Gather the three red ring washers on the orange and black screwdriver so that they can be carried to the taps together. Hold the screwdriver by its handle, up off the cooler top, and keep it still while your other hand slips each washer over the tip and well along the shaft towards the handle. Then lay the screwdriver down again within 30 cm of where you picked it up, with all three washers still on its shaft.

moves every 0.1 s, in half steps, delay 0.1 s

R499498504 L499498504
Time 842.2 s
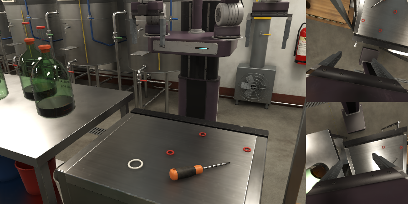C523 R494546503500600500590500456110e500466565 L599549482500600500410500544110e591457541

R499502504 L499500504
R499510502e500512500 L499508502e500512500
R499522502e500524500 L499520502e500524500
R499532504e499536502 L499532504e499536502
R499540504e499540502 L499540504e500542500
R499550504e500544500 L499550502e501544498
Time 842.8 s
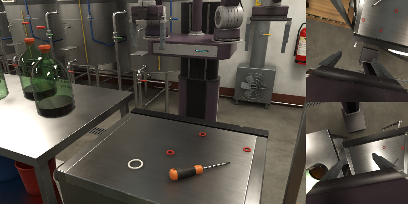C523 R494550503500600500590500456110e500470565 L599553482500600500410500544110e591462541

R499552502e501544498 L499552502e501544496
R499546502e500544500 L499546504e501542498
R499540502e500542500 L499540504e499542502
R499540504e499542502 L499540504e499542502
R499542504e500542500 L499542504e500542500
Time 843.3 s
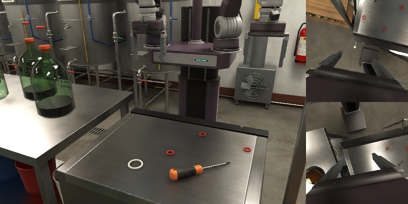C523 R494564503500600500590500456110e500484565 L599567482500600500410500544110e591475541

R499540504e500542500 L499538502e500542500
R499540502e500542500 L499538502e500542500
R499538502e500542500 L499538502e499542502
R499540502e500542500 L499540504e499542502
R499540504e499542502 L499540504e500542500
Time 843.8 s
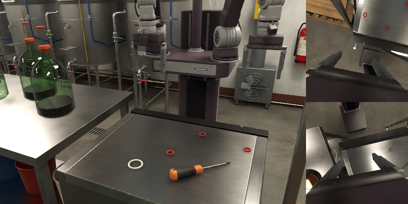C523 R494575503500600500590500456110e500495565 L599578482500600500410500544110e591487541

R499540504e499542502 L499540502e500542500
R499538504e499542502 L499538502e500542500
R499540502e500542500 L499540502e500542500
R499540502e500542500 L499540504e499542502
R499542502e500542500 L499542504e500542500
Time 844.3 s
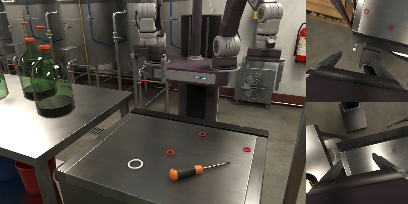C523 R494585503500600500590500456110e500504565 L599588482500600500410500544110e591496541

R499540504e500542500 L499538502e500542500
R499536504e499542502 L499534502e499542502
R499526502e499540502 L499526502e498540506
R499514502e499526502 L499516504e499526504
hold
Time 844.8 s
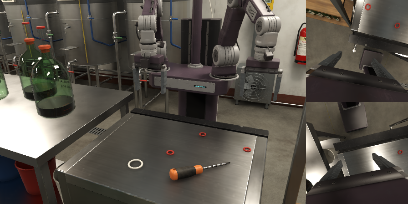C523 R494596503500600500590500456110e500517565 L599599482500600500410500544110e591508541

hold
hold
hold
hold
R498502501498504499460 L469502475491494502500
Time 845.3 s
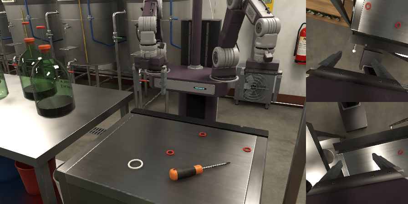C523 R494596503500600500590500456110e500516565 L599599483500600500410500544110e591508541

R494502500498512499460 L438504446483488502500
R490500499499520498460 L418506428477484502500
R488500497497528497471 L413508423472480503500
R488502497495532497500 L412508420468478504500
R488502499495532497500 L412508420465478505500
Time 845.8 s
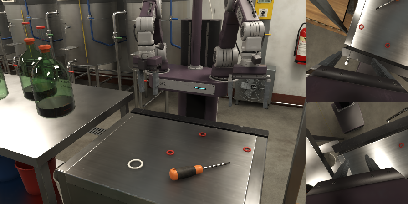C523 R492596502501600498581498442046e499516565 L582601467500599483405505531110e587509538

R488500499497532497500 L415506423465478505500
R490500497497532497500 L416506426465478505500
R490500497496532499500 L418506426465478505500
R490500497494532498500 L418506426465478505500
R490500497495532497500 L420506427465478505500
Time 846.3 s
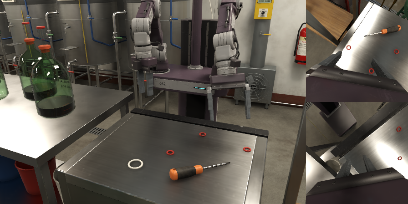C523 R489597501502600494561494421045e497516566 L561603447504590456401508509110e578513532

R490502497497532497500 L420506427464478505500
R488502497497534497500 L418506426464478505500
R488500497495534497500 L416506426465478505500
R488500499495532497500 L416506426465478505500
R488500499497530497500 L417508424465480505500
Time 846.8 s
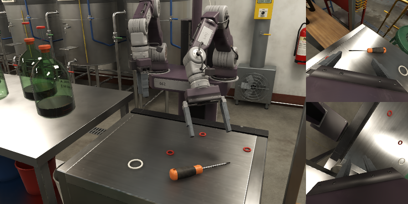C523 R486597499503599488531488406045e496515568 L538606425514572432401504484110e559528520

R490500497496526499500 L417510424466482503500
R494500498498520499500 L420514427468482504500
R496500499498514499500 L435518441474486503500
R496500499498508499500 L452520456481490503500
R499498502498504499500 L470514473487494501500
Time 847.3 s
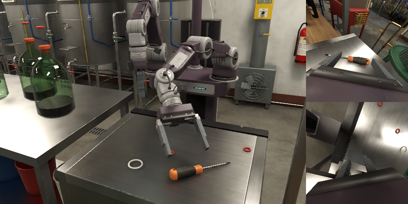C523 R484598498502599486515486402045e496515569 L519611408523555420405496469110e543558511

R501498502500502500500
hold
hold
hold
hold
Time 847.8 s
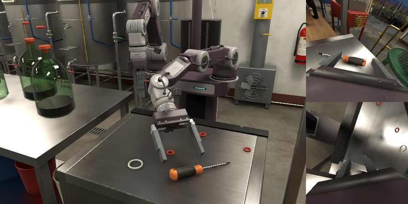C523 R484598498502599486514486402045e496515569 L518612407524553419405495468110e542565511

L501500502
R501498504 L503498505
hold
hold
hold
L502500501498500501500
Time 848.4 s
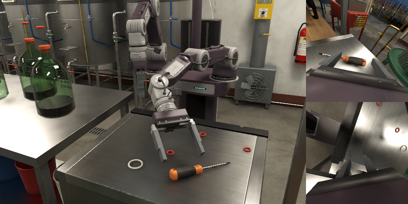C523 R484598499502599486514486402045e496514569 L518612407524553419405495469110e542564511

L505512497494500500500
L508522494492500498500
L507530496494500498500
L505532497
L502530499
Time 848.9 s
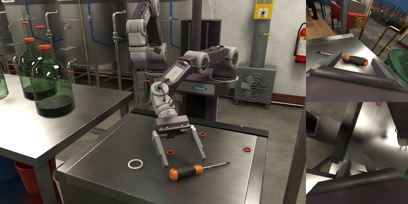C523 R484598499502599486514486402045e496515569 L519617406524549417405494469110e542567510

L502526501
L501516502
L501504502
hold
L501498502500500500474
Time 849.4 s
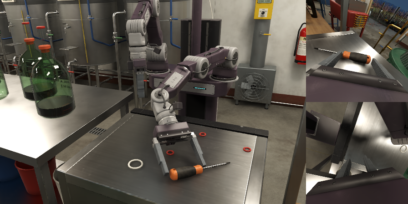C523 R484598499502599486514486402045e496514569 L519622405524549416405494469110e542572510

hold
hold
hold
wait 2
R492498506 L496478522
R483500510 L489460543500502500500
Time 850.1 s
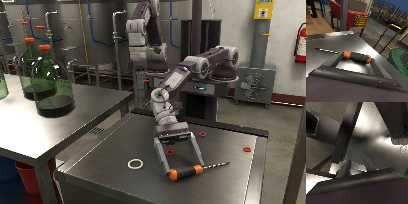C523 R484598499502599486514486402045e496515569 L519622406524549417405494469100e542572510

R467502516 L477458570500506500500
R455504521 L470470589502506501500
R448504523 L465482598504506501500
R446506523 L465488600504506499500
R444506522 L465494600502508499500
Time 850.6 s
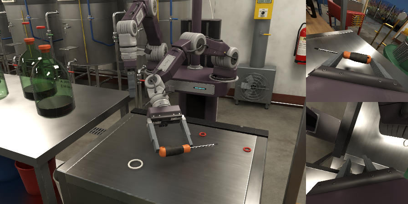C523 R473599503502599486514485402045e492514571 L511614426519550416404494474100e539549519

R444506524 L467496599502508501500
R444506524 L465498598504508501500
R444504524 L465500600504508501500
R446504525 L465506600504508499500
R448504523 L465510598502506499500
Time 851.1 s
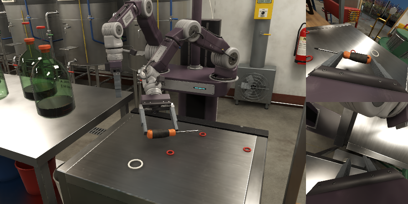C523 R458601509502599486514486402045e486515572 L502614452512552415402494482100e536538533

R458504518 L468518589502506501500
R470504513 L474526574502504501500
R481502509 L486530546
R488500507 L495526517502502501500
R495498503 L501516502
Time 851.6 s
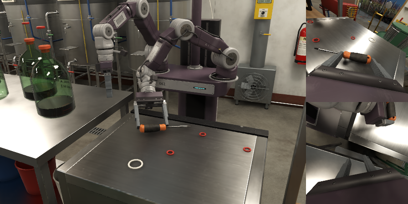C523 R448602513502599486514486402045e481516573 L495620470509553416401494486100e531538543

R499498502500502500500 L504504499500500500500
hold
R501498502500500500500
L501498502
L502498501500500500510
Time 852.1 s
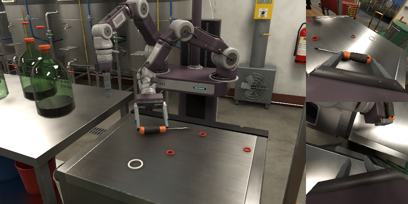C523 R448602513502599486513486402045e481516573 L495621469508553416401494486100e530539543

L502498501
hold
hold
L501494502
L503468505
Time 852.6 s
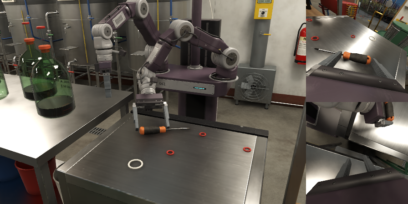C523 R448602513502599486513486402045e481516573 L495621469508554416401494486110e530539543

L506442508502502501500
L522446502509512496500
R504496501 L539464494517520492500
L549482488522526489500
L551490489523528490500
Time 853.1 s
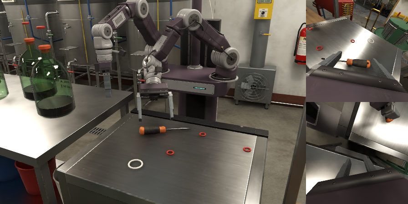C523 R448602513502599486513486402045e481516573 L501611469500562421400500499110e542525543

L548496490523528490500
R505500497 L546498492523528490460
R526502480 L545498493524528488460
R549504457 L545498493523526490460
R567506443 L543500495522526489476
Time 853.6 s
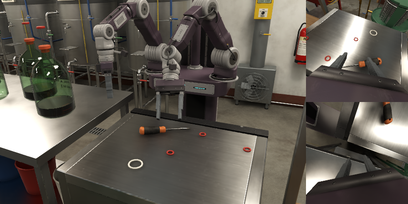C523 R451603510502599486513486402045e481516572 L512610467490576436403506523062e555517540

R573506437 L541500494522526489500
R573508435 L536498495519524491500
R573510435 L535498495519524491500
R573512435 L536500495519524491500
R573514435 L540500496521526491500
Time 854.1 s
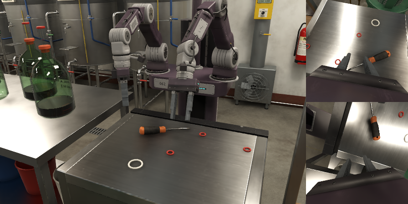C523 R469605493502599487513486402045e488521562 L522610465484587454411508545047e564514537

R573516435 L544498497522528489500
R573518437 L544498497523530490500
R569522436 L549500496523530490500
R564528438 L551500495523530490500
R550534451 L552498493522526489500
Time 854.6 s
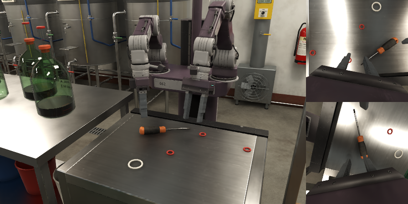C523 R488610475502599487513487402045e495533549 L534610463483596477426503567047e570515531

R534532468 L547498494517522490500
R517520484 L529498499510514494500
hold
L501498502
R499498504500500500500 L499498502
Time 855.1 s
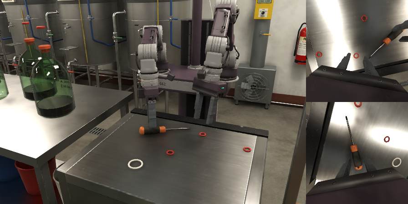C523 R494616469502599486513486402045e498543542 L542610462486598489436499577047e572518524

hold
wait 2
R499498504
hold
L498498501
L498498501
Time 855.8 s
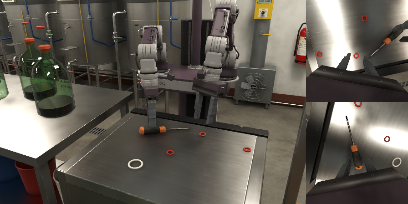C523 R494616469502599486513486402045e498543542 L542610462486598489436499577047e572518524

hold
hold
R498516501
R496532499
R496538499498498501500
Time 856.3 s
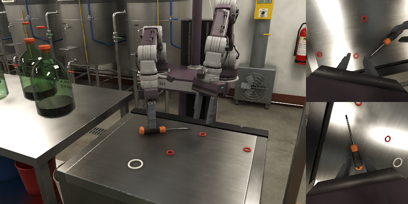C523 R494620469502599487513486402045e498545541 L541610462486598489436499577047e572519524

R499530498
R500516500500500500500
R499504502
hold
R499498504498500499465
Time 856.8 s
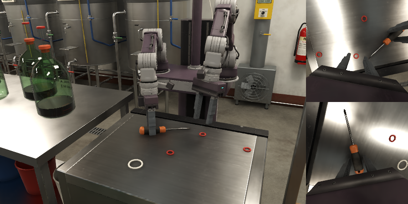C523 R494624468502599486514486402045e498546540 L541610462486598489436499577047e572519524

hold
hold
R499498502
hold
hold
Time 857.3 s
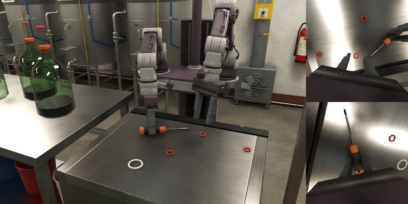C523 R494624468502599486514485402031e498546541 L541610462486598489436499577047e572519524

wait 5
R501472504499502496500 L521498485498498499500
R503448505499504489500 L542498466498496501500
R505442505497506479500 L557500455497496503500
R507452504498508468500 L563502451497496503500
R507458504497510464500 L566506447495496503500
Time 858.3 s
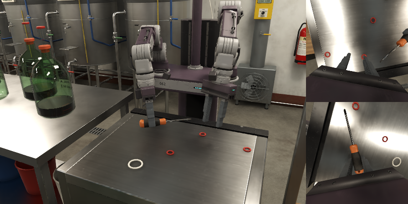C523 R495614469515598484507483402031e494543543 L552611452484598487434499575047e577521519

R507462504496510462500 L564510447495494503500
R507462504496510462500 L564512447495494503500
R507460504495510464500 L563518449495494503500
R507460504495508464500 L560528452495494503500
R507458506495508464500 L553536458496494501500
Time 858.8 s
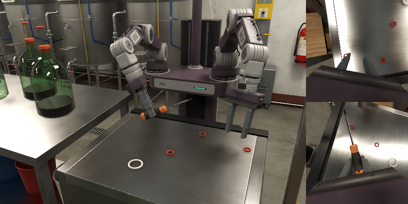C523 R497604469544587477492479403031e485542545 L569616438482597484430499572047e585529510

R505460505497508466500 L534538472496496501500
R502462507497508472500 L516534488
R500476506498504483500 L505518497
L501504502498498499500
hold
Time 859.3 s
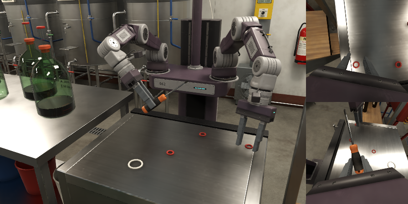C523 R497597469559576473483479404031e480541547 L574623434481597482429500570047e587534506

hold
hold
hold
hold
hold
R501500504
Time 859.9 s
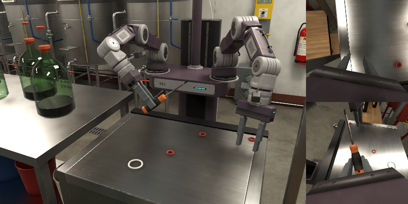C523 R497597469559576473483479404031e480542547 L574623434482596481428500570047e587534507

hold
hold
hold
L511490522501500498500
L524484542503500495500
L534486559506498493500
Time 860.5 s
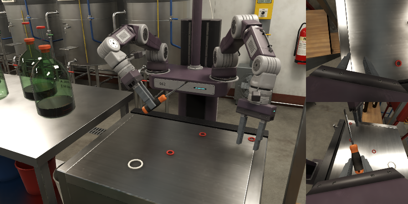C523 R498597469559576473483479404031e480542547 L577621438483597482428501570047e588530509

L538496566508496492500
L534508559508498494500
L525514544507498496500
L514510524
L506502510
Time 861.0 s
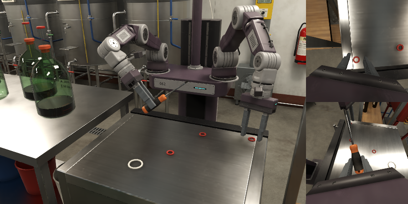C523 R498597469559576473483479404031e480542547 L584623450488598487427500568047e590524514

hold
hold
L499508504501500498500
L501516504501500498469
hold
L499502502
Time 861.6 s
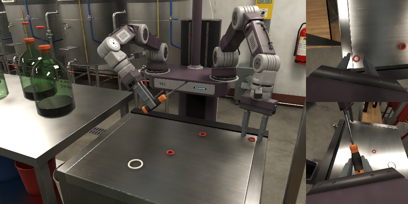C523 R497597469559576473483479404031e480542547 L584625450489599488427500568047e590525514

hold
hold
hold
L499494504
L495466505499500504500
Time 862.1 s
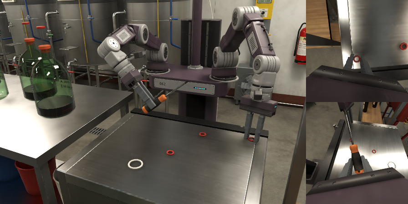C523 R498597469559576473483479404031e480542547 L584625450489599488427500568025e590525514

L485436508499500512500
L472414513500502523500
R499496504 L460408518500502531500
L451414522501502535500
L446420523502500538500
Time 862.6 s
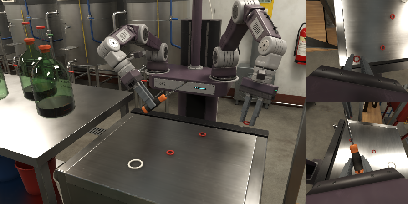C523 R497597469559576473483479404031e480542547 L578607453472595487428488569025e591519520

L444424522502500538500
L444428524500502537500
L443432526500502537500
L441434526500500537500
L439436525500500537500
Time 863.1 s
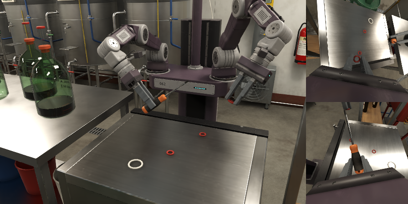C523 R497597469559576473483479404031e480542547 L562587459440579488437463569025e593514528

L435436526500502537500
L431438527500502537500
L424442529502502538500
L414448529500500537500
L410458528501500533500
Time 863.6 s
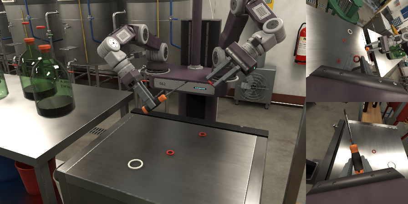C523 R497597469559576473483479404031e480542547 L543572466418556489453445569025e592511533

L424480521500500523500
L445500512
L471508507499500504500
hold
hold
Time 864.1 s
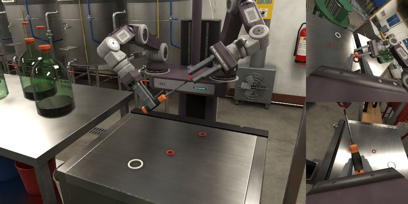C523 R497597469559576473483479404031e480542547 L531571468412547489459440569025e589511534

hold
L491504502
L483510502
L476514504
L472518503
L460526504
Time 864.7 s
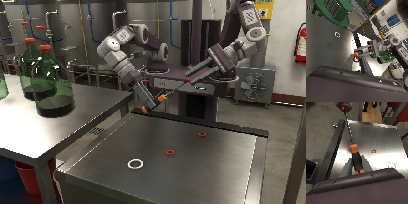C523 R497597469559576473483479404031e480542547 L527573468412547489459440569025e587511532

L449534503500500500500
L443538505
L441538505
L449532505
L460526504
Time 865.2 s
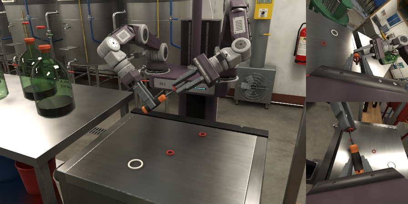C523 R497597469559576473483479404031e480542547 L514582469412547489459440569025e582514529

L479514503
L493504502
hold
hold
hold
L499498502500500500522
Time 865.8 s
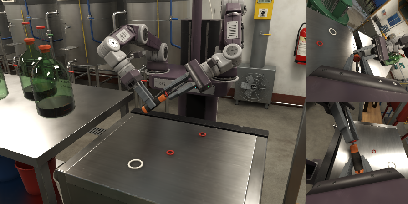C523 R497597469559576473483479404031e480542547 L509585469412547489459440569025e580515527

hold
hold
hold
L502494499
L504474485
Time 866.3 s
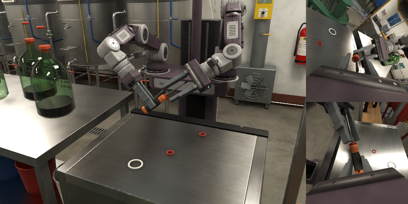C523 R497597469559576473483479404031e480542547 L509585469412547489459440569047e580515527

L507458465
L505464443496502491500
L503486428493502480500
L496522429491504471500
L494550438490504466500
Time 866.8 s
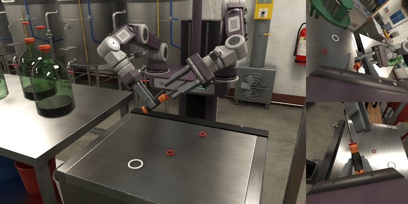C523 R497597469559576473483479404031e480542547 L510580455417555489455446571047e578520520

L493564448488504466500
L493566457488502466500
L494566461489502464500
L496566462489504464500
L495568464489504464500
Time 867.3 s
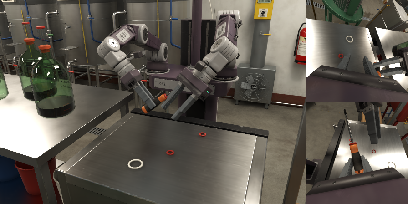C523 R497597469559576473483479404031e480541547 L508597442438577486444469577047e569533510

L496572468489504464500
L498578470489504464500
L498580475488504466500
L500572484489502472500
L502556492493502480500
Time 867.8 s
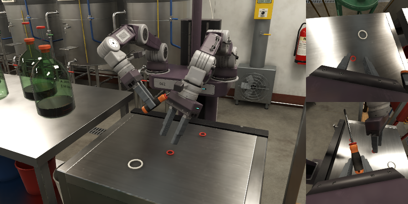C523 R497597469559576473483479404031e480541547 L508617434464591481442494581047e559550504

L502530499497502489500
L501510502
hold
hold
hold
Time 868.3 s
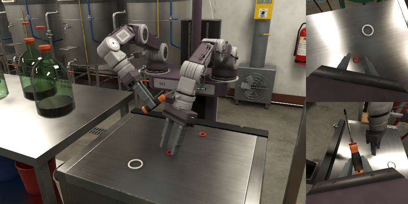C523 R497597469559576473483479404031e480541547 L508623433470593479442500581047e557553504

hold
hold
L503498505
hold
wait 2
L501508502498500499500
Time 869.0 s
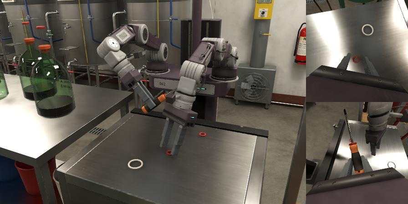C523 R497597469559576473483479404031e480542547 L508623433470593479442500581047e557553504

L502516501498500499469
L501512502
hold
hold
hold
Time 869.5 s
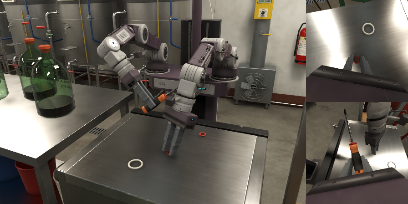C523 R497597469559576473483479404031e480542547 L508625433470593479442500581025e557553504

hold
L501494502
L508470508498500506500
L518440517499500512500
L531420531501500521500
L541416540502500532500
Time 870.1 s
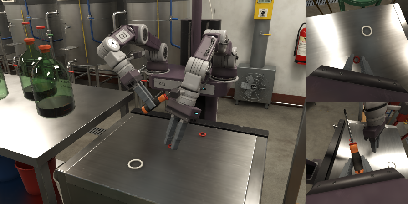C523 R497597469559576473483479404031e480542547 L511615436463590478442496581025e562540508

L543422540503500536500
L542428538503500536500
L537432539503500536500
L537432539502500538500
L537432541502500538500
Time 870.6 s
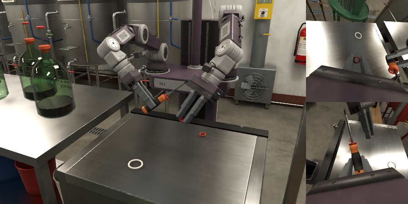C523 R497597469559576473483479404031e480542547 L522596446436574478446476581025e578522519

L535432540502502538500
L535432540502502538500
L536430543502500538500
L537428547500500537500
L534428552500502537500
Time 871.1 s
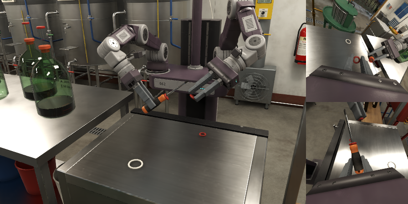C523 R497597469559576473483479404031e480542547 L531580455417551478455460580025e587516525

L521434561501502535500
L504444563501502533500
L484472545501502521500
L473500522
L477508508501502502500
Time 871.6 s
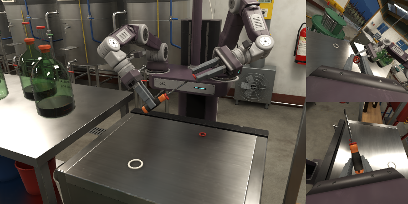C523 R497597470559576473483479404031e480542547 L532569468407529479466450580025e591511534

L491504504
hold
hold
L493502502
L485510502
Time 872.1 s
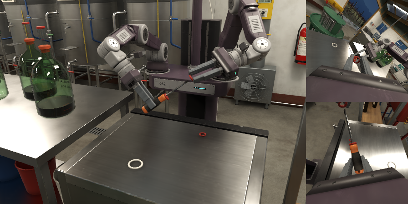C523 R497597469559576473483479404031e480542547 L531570468407529479467449580025e591511533

L479514503
L472518503
L462524504
L453530504
L449534505
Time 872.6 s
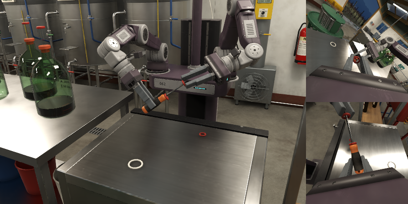C523 R497597469559576473483479404031e480542547 L522576468407529479467449580025e587513529

L447536504
L451532504
L462524504
L479512503
L493502502
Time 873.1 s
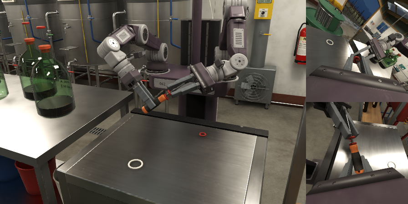C523 R497597469559576473483479404031e480542547 L511584468407529479467449579025e581516525

hold
hold
L501498502500500500522
hold
hold
hold
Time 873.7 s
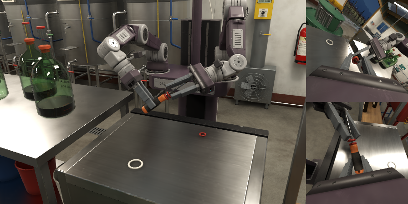C523 R497597469559576473483479404031e480542547 L511584469407529479467449579047e581516525

L514502510
L537510524
L556518531499500496500
L561526527500500485500
L554536514503502474500
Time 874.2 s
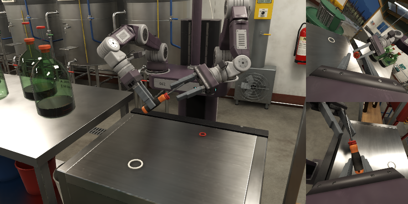C523 R497597469559576473483479404031e480542547 L517586472407530479466450579047e584515526

L542542499505502466500
L532542488506502462500
L527540484505500460500
L527538484503500459500
L527536484504500462500
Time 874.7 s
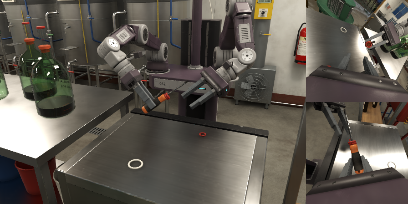C523 R497597469559576473483479404031e480542547 L529597471421559482452460578047e585513530

L525536484504500462500
L523538483504500462500
L523538485504500462500
L523536485504500462500
L522536487504500462500
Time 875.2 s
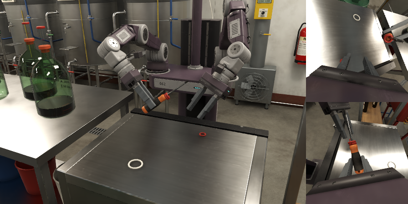C523 R497597469559576473483479404031e480542547 L535607467443581485442474577047e582514528

L522540487502500461500
L520544489502500461500
L520544489504500462500
L517542492503500466500
L514534495503500474500
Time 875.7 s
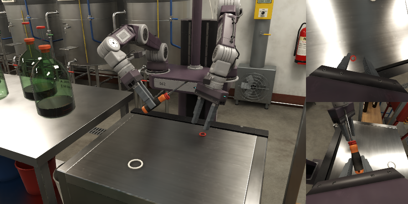C523 R497597469559576473483479404031e480542547 L540619462477597488437494577047e573520522

L508520500500500484500
L504508501
hold
hold
hold
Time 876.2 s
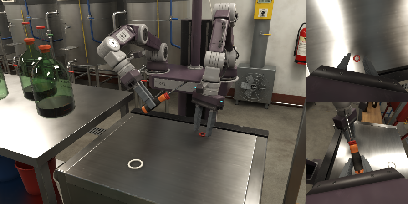C523 R497597469559576473483479404031e480542547 L542623462487598489436500577047e571522520

L499508504500498500500
L499516504502498501469
L499512502
hold
hold
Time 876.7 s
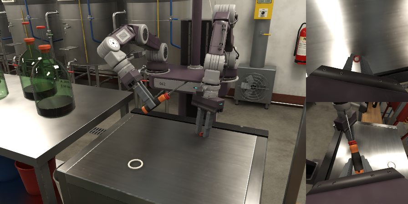C523 R497597469559576473483479404031e480542547 L542625462486599489436499577025e570523519

L499494504
L499466504500500508500
L499434504500500516500
L500420506501500527500
L497420510501498535500
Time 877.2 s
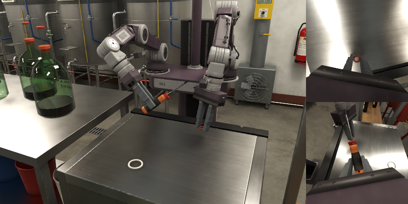C523 R497597469559576473483479404031e480542547 L541617462479597489436494577025e573520522

L497422510502498540500
L498426508502500540500
L496428507502500540500
L495430509502500540500
L497430510502500540500
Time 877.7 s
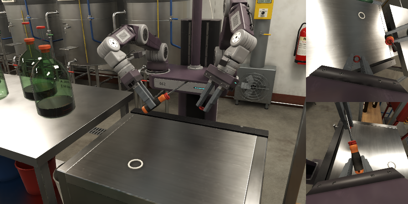C523 R497597469559576473483479404031e480542547 L541597464447584490441472576025e583514528

L497428512502500540500
L495426511502500540500
L491424512502500540500
L481422516502498540500
L473426518502498538500
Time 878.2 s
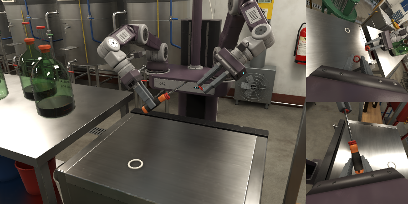C523 R497597469559576473483479404031e480542547 L539578466421560490454452575025e589512531

L460454516501500527500
L456486511502500517500
L469500506500500508500
hold
hold
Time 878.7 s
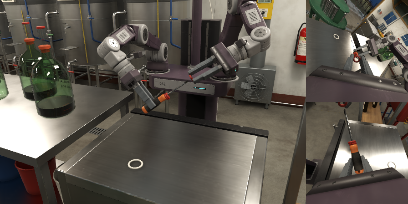C523 R497597469559576473483479404031e480542547 L531570468411545490463444574025e589511533

hold
L493506504
L486512505
L481516503
L475516502
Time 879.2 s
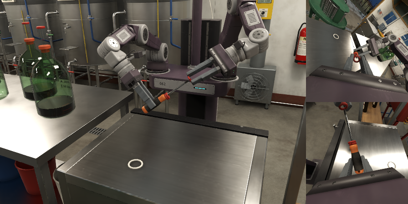C523 R497597469559576473483479404031e480542547 L528573469411545490463444574025e588512532

L466522503
L459526506
L453530504
L449532503500500500500
L453530504
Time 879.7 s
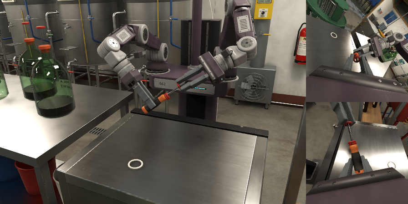C523 R497597469559576473483479404031e480542547 L519579469411545490463444574025e585513529

L462524504
L479514503
hold
hold
hold
hold
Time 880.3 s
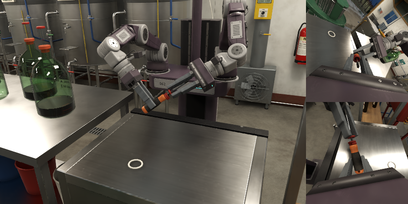C523 R497597469559576473483479404031e480542547 L512584469411545490463444574025e581515527

hold
L499498502
hold
L499498502
hold
hold
L499498502500500500522
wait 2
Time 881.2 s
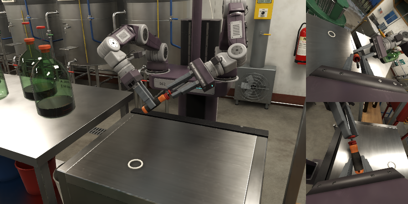C523 R497597469559576473483479404031e480542547 L512584469411545490463444574043e581515526

hold
L513502512
L538508529
L565510542
L587506546
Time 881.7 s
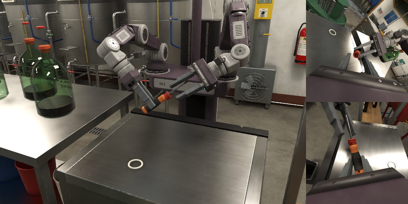C523 R497597469559576473483479404031e480542547 L517585472411545490463444574047e583514528

R499506502501500504500 L595496540
R498522501502496515500 L590486526
R496534501502494525500 L565486513
R494538498502492532500 L531492506
R494536500503490534500 L507496504
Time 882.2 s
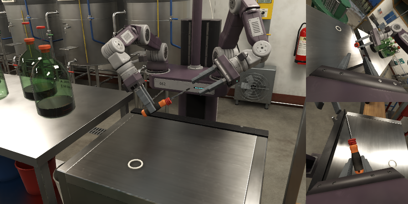C523 R497603469548585477490479403031e484542545 L538583479411545490463444574047e592511534

R494534500504490532500
R492532500504492532500
R491532502503492534500
R493532502503490534500
R493532502504490532500
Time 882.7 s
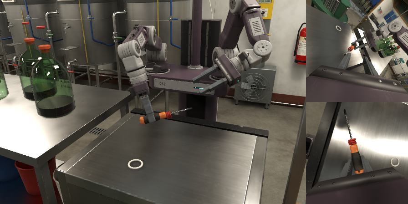C523 R495612469524595483503481402031e490543543 L538583479411545490463444574047e592511534

R492536500502492530500
R494540500502492525500
R495538503500494516500
R497532503500498508500
R499520504
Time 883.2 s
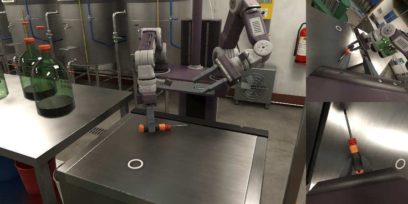C523 R493623468504599486514485402031e497546541 L538583479411545490464444574047e592511534

hold
R499500502
hold
hold
R499500502500500500514
hold
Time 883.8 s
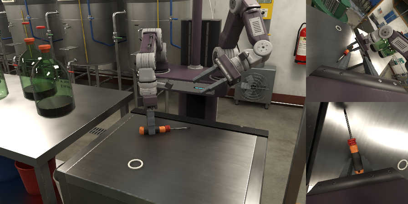C523 R494624468503599486514486402031e497546541 L538583479411545490464444574047e592511534

hold
L499498502
R498482506
R497456510
R495432519
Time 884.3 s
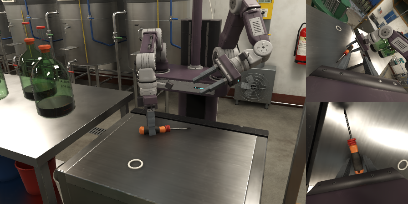C523 R494623468503599486514486402045e497546541 L538583479411545490464444574047e592511534

R490416530
R487414540
R487424542
R489448534
R493476517
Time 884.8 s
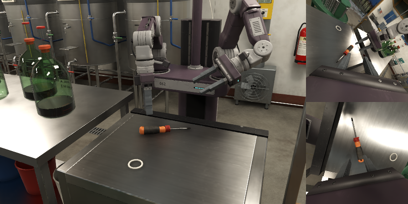C523 R491602477503599485514485402045e496531550 L538583479411545490464444574047e592511534

R498494506
hold
hold
hold
hold
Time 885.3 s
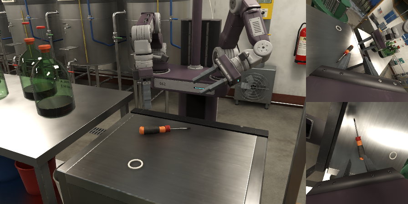C523 R491601477503599486514486402045e496531550 L538583479411545490464444574047e592511534

hold
hold
hold
hold
hold
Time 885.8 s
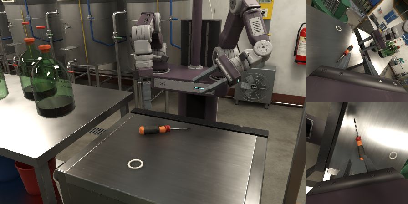C523 R491601478503599486514486402045e496531550 L538583479411545490464444574047e592511534

hold
hold
hold
hold
hold
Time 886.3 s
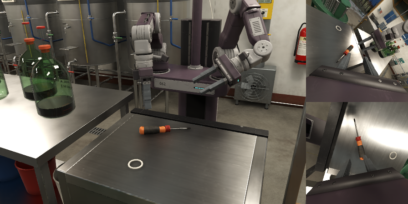C523 R491601478503599486514486402045e496531550 L538583479411545490464444574047e592511534

done
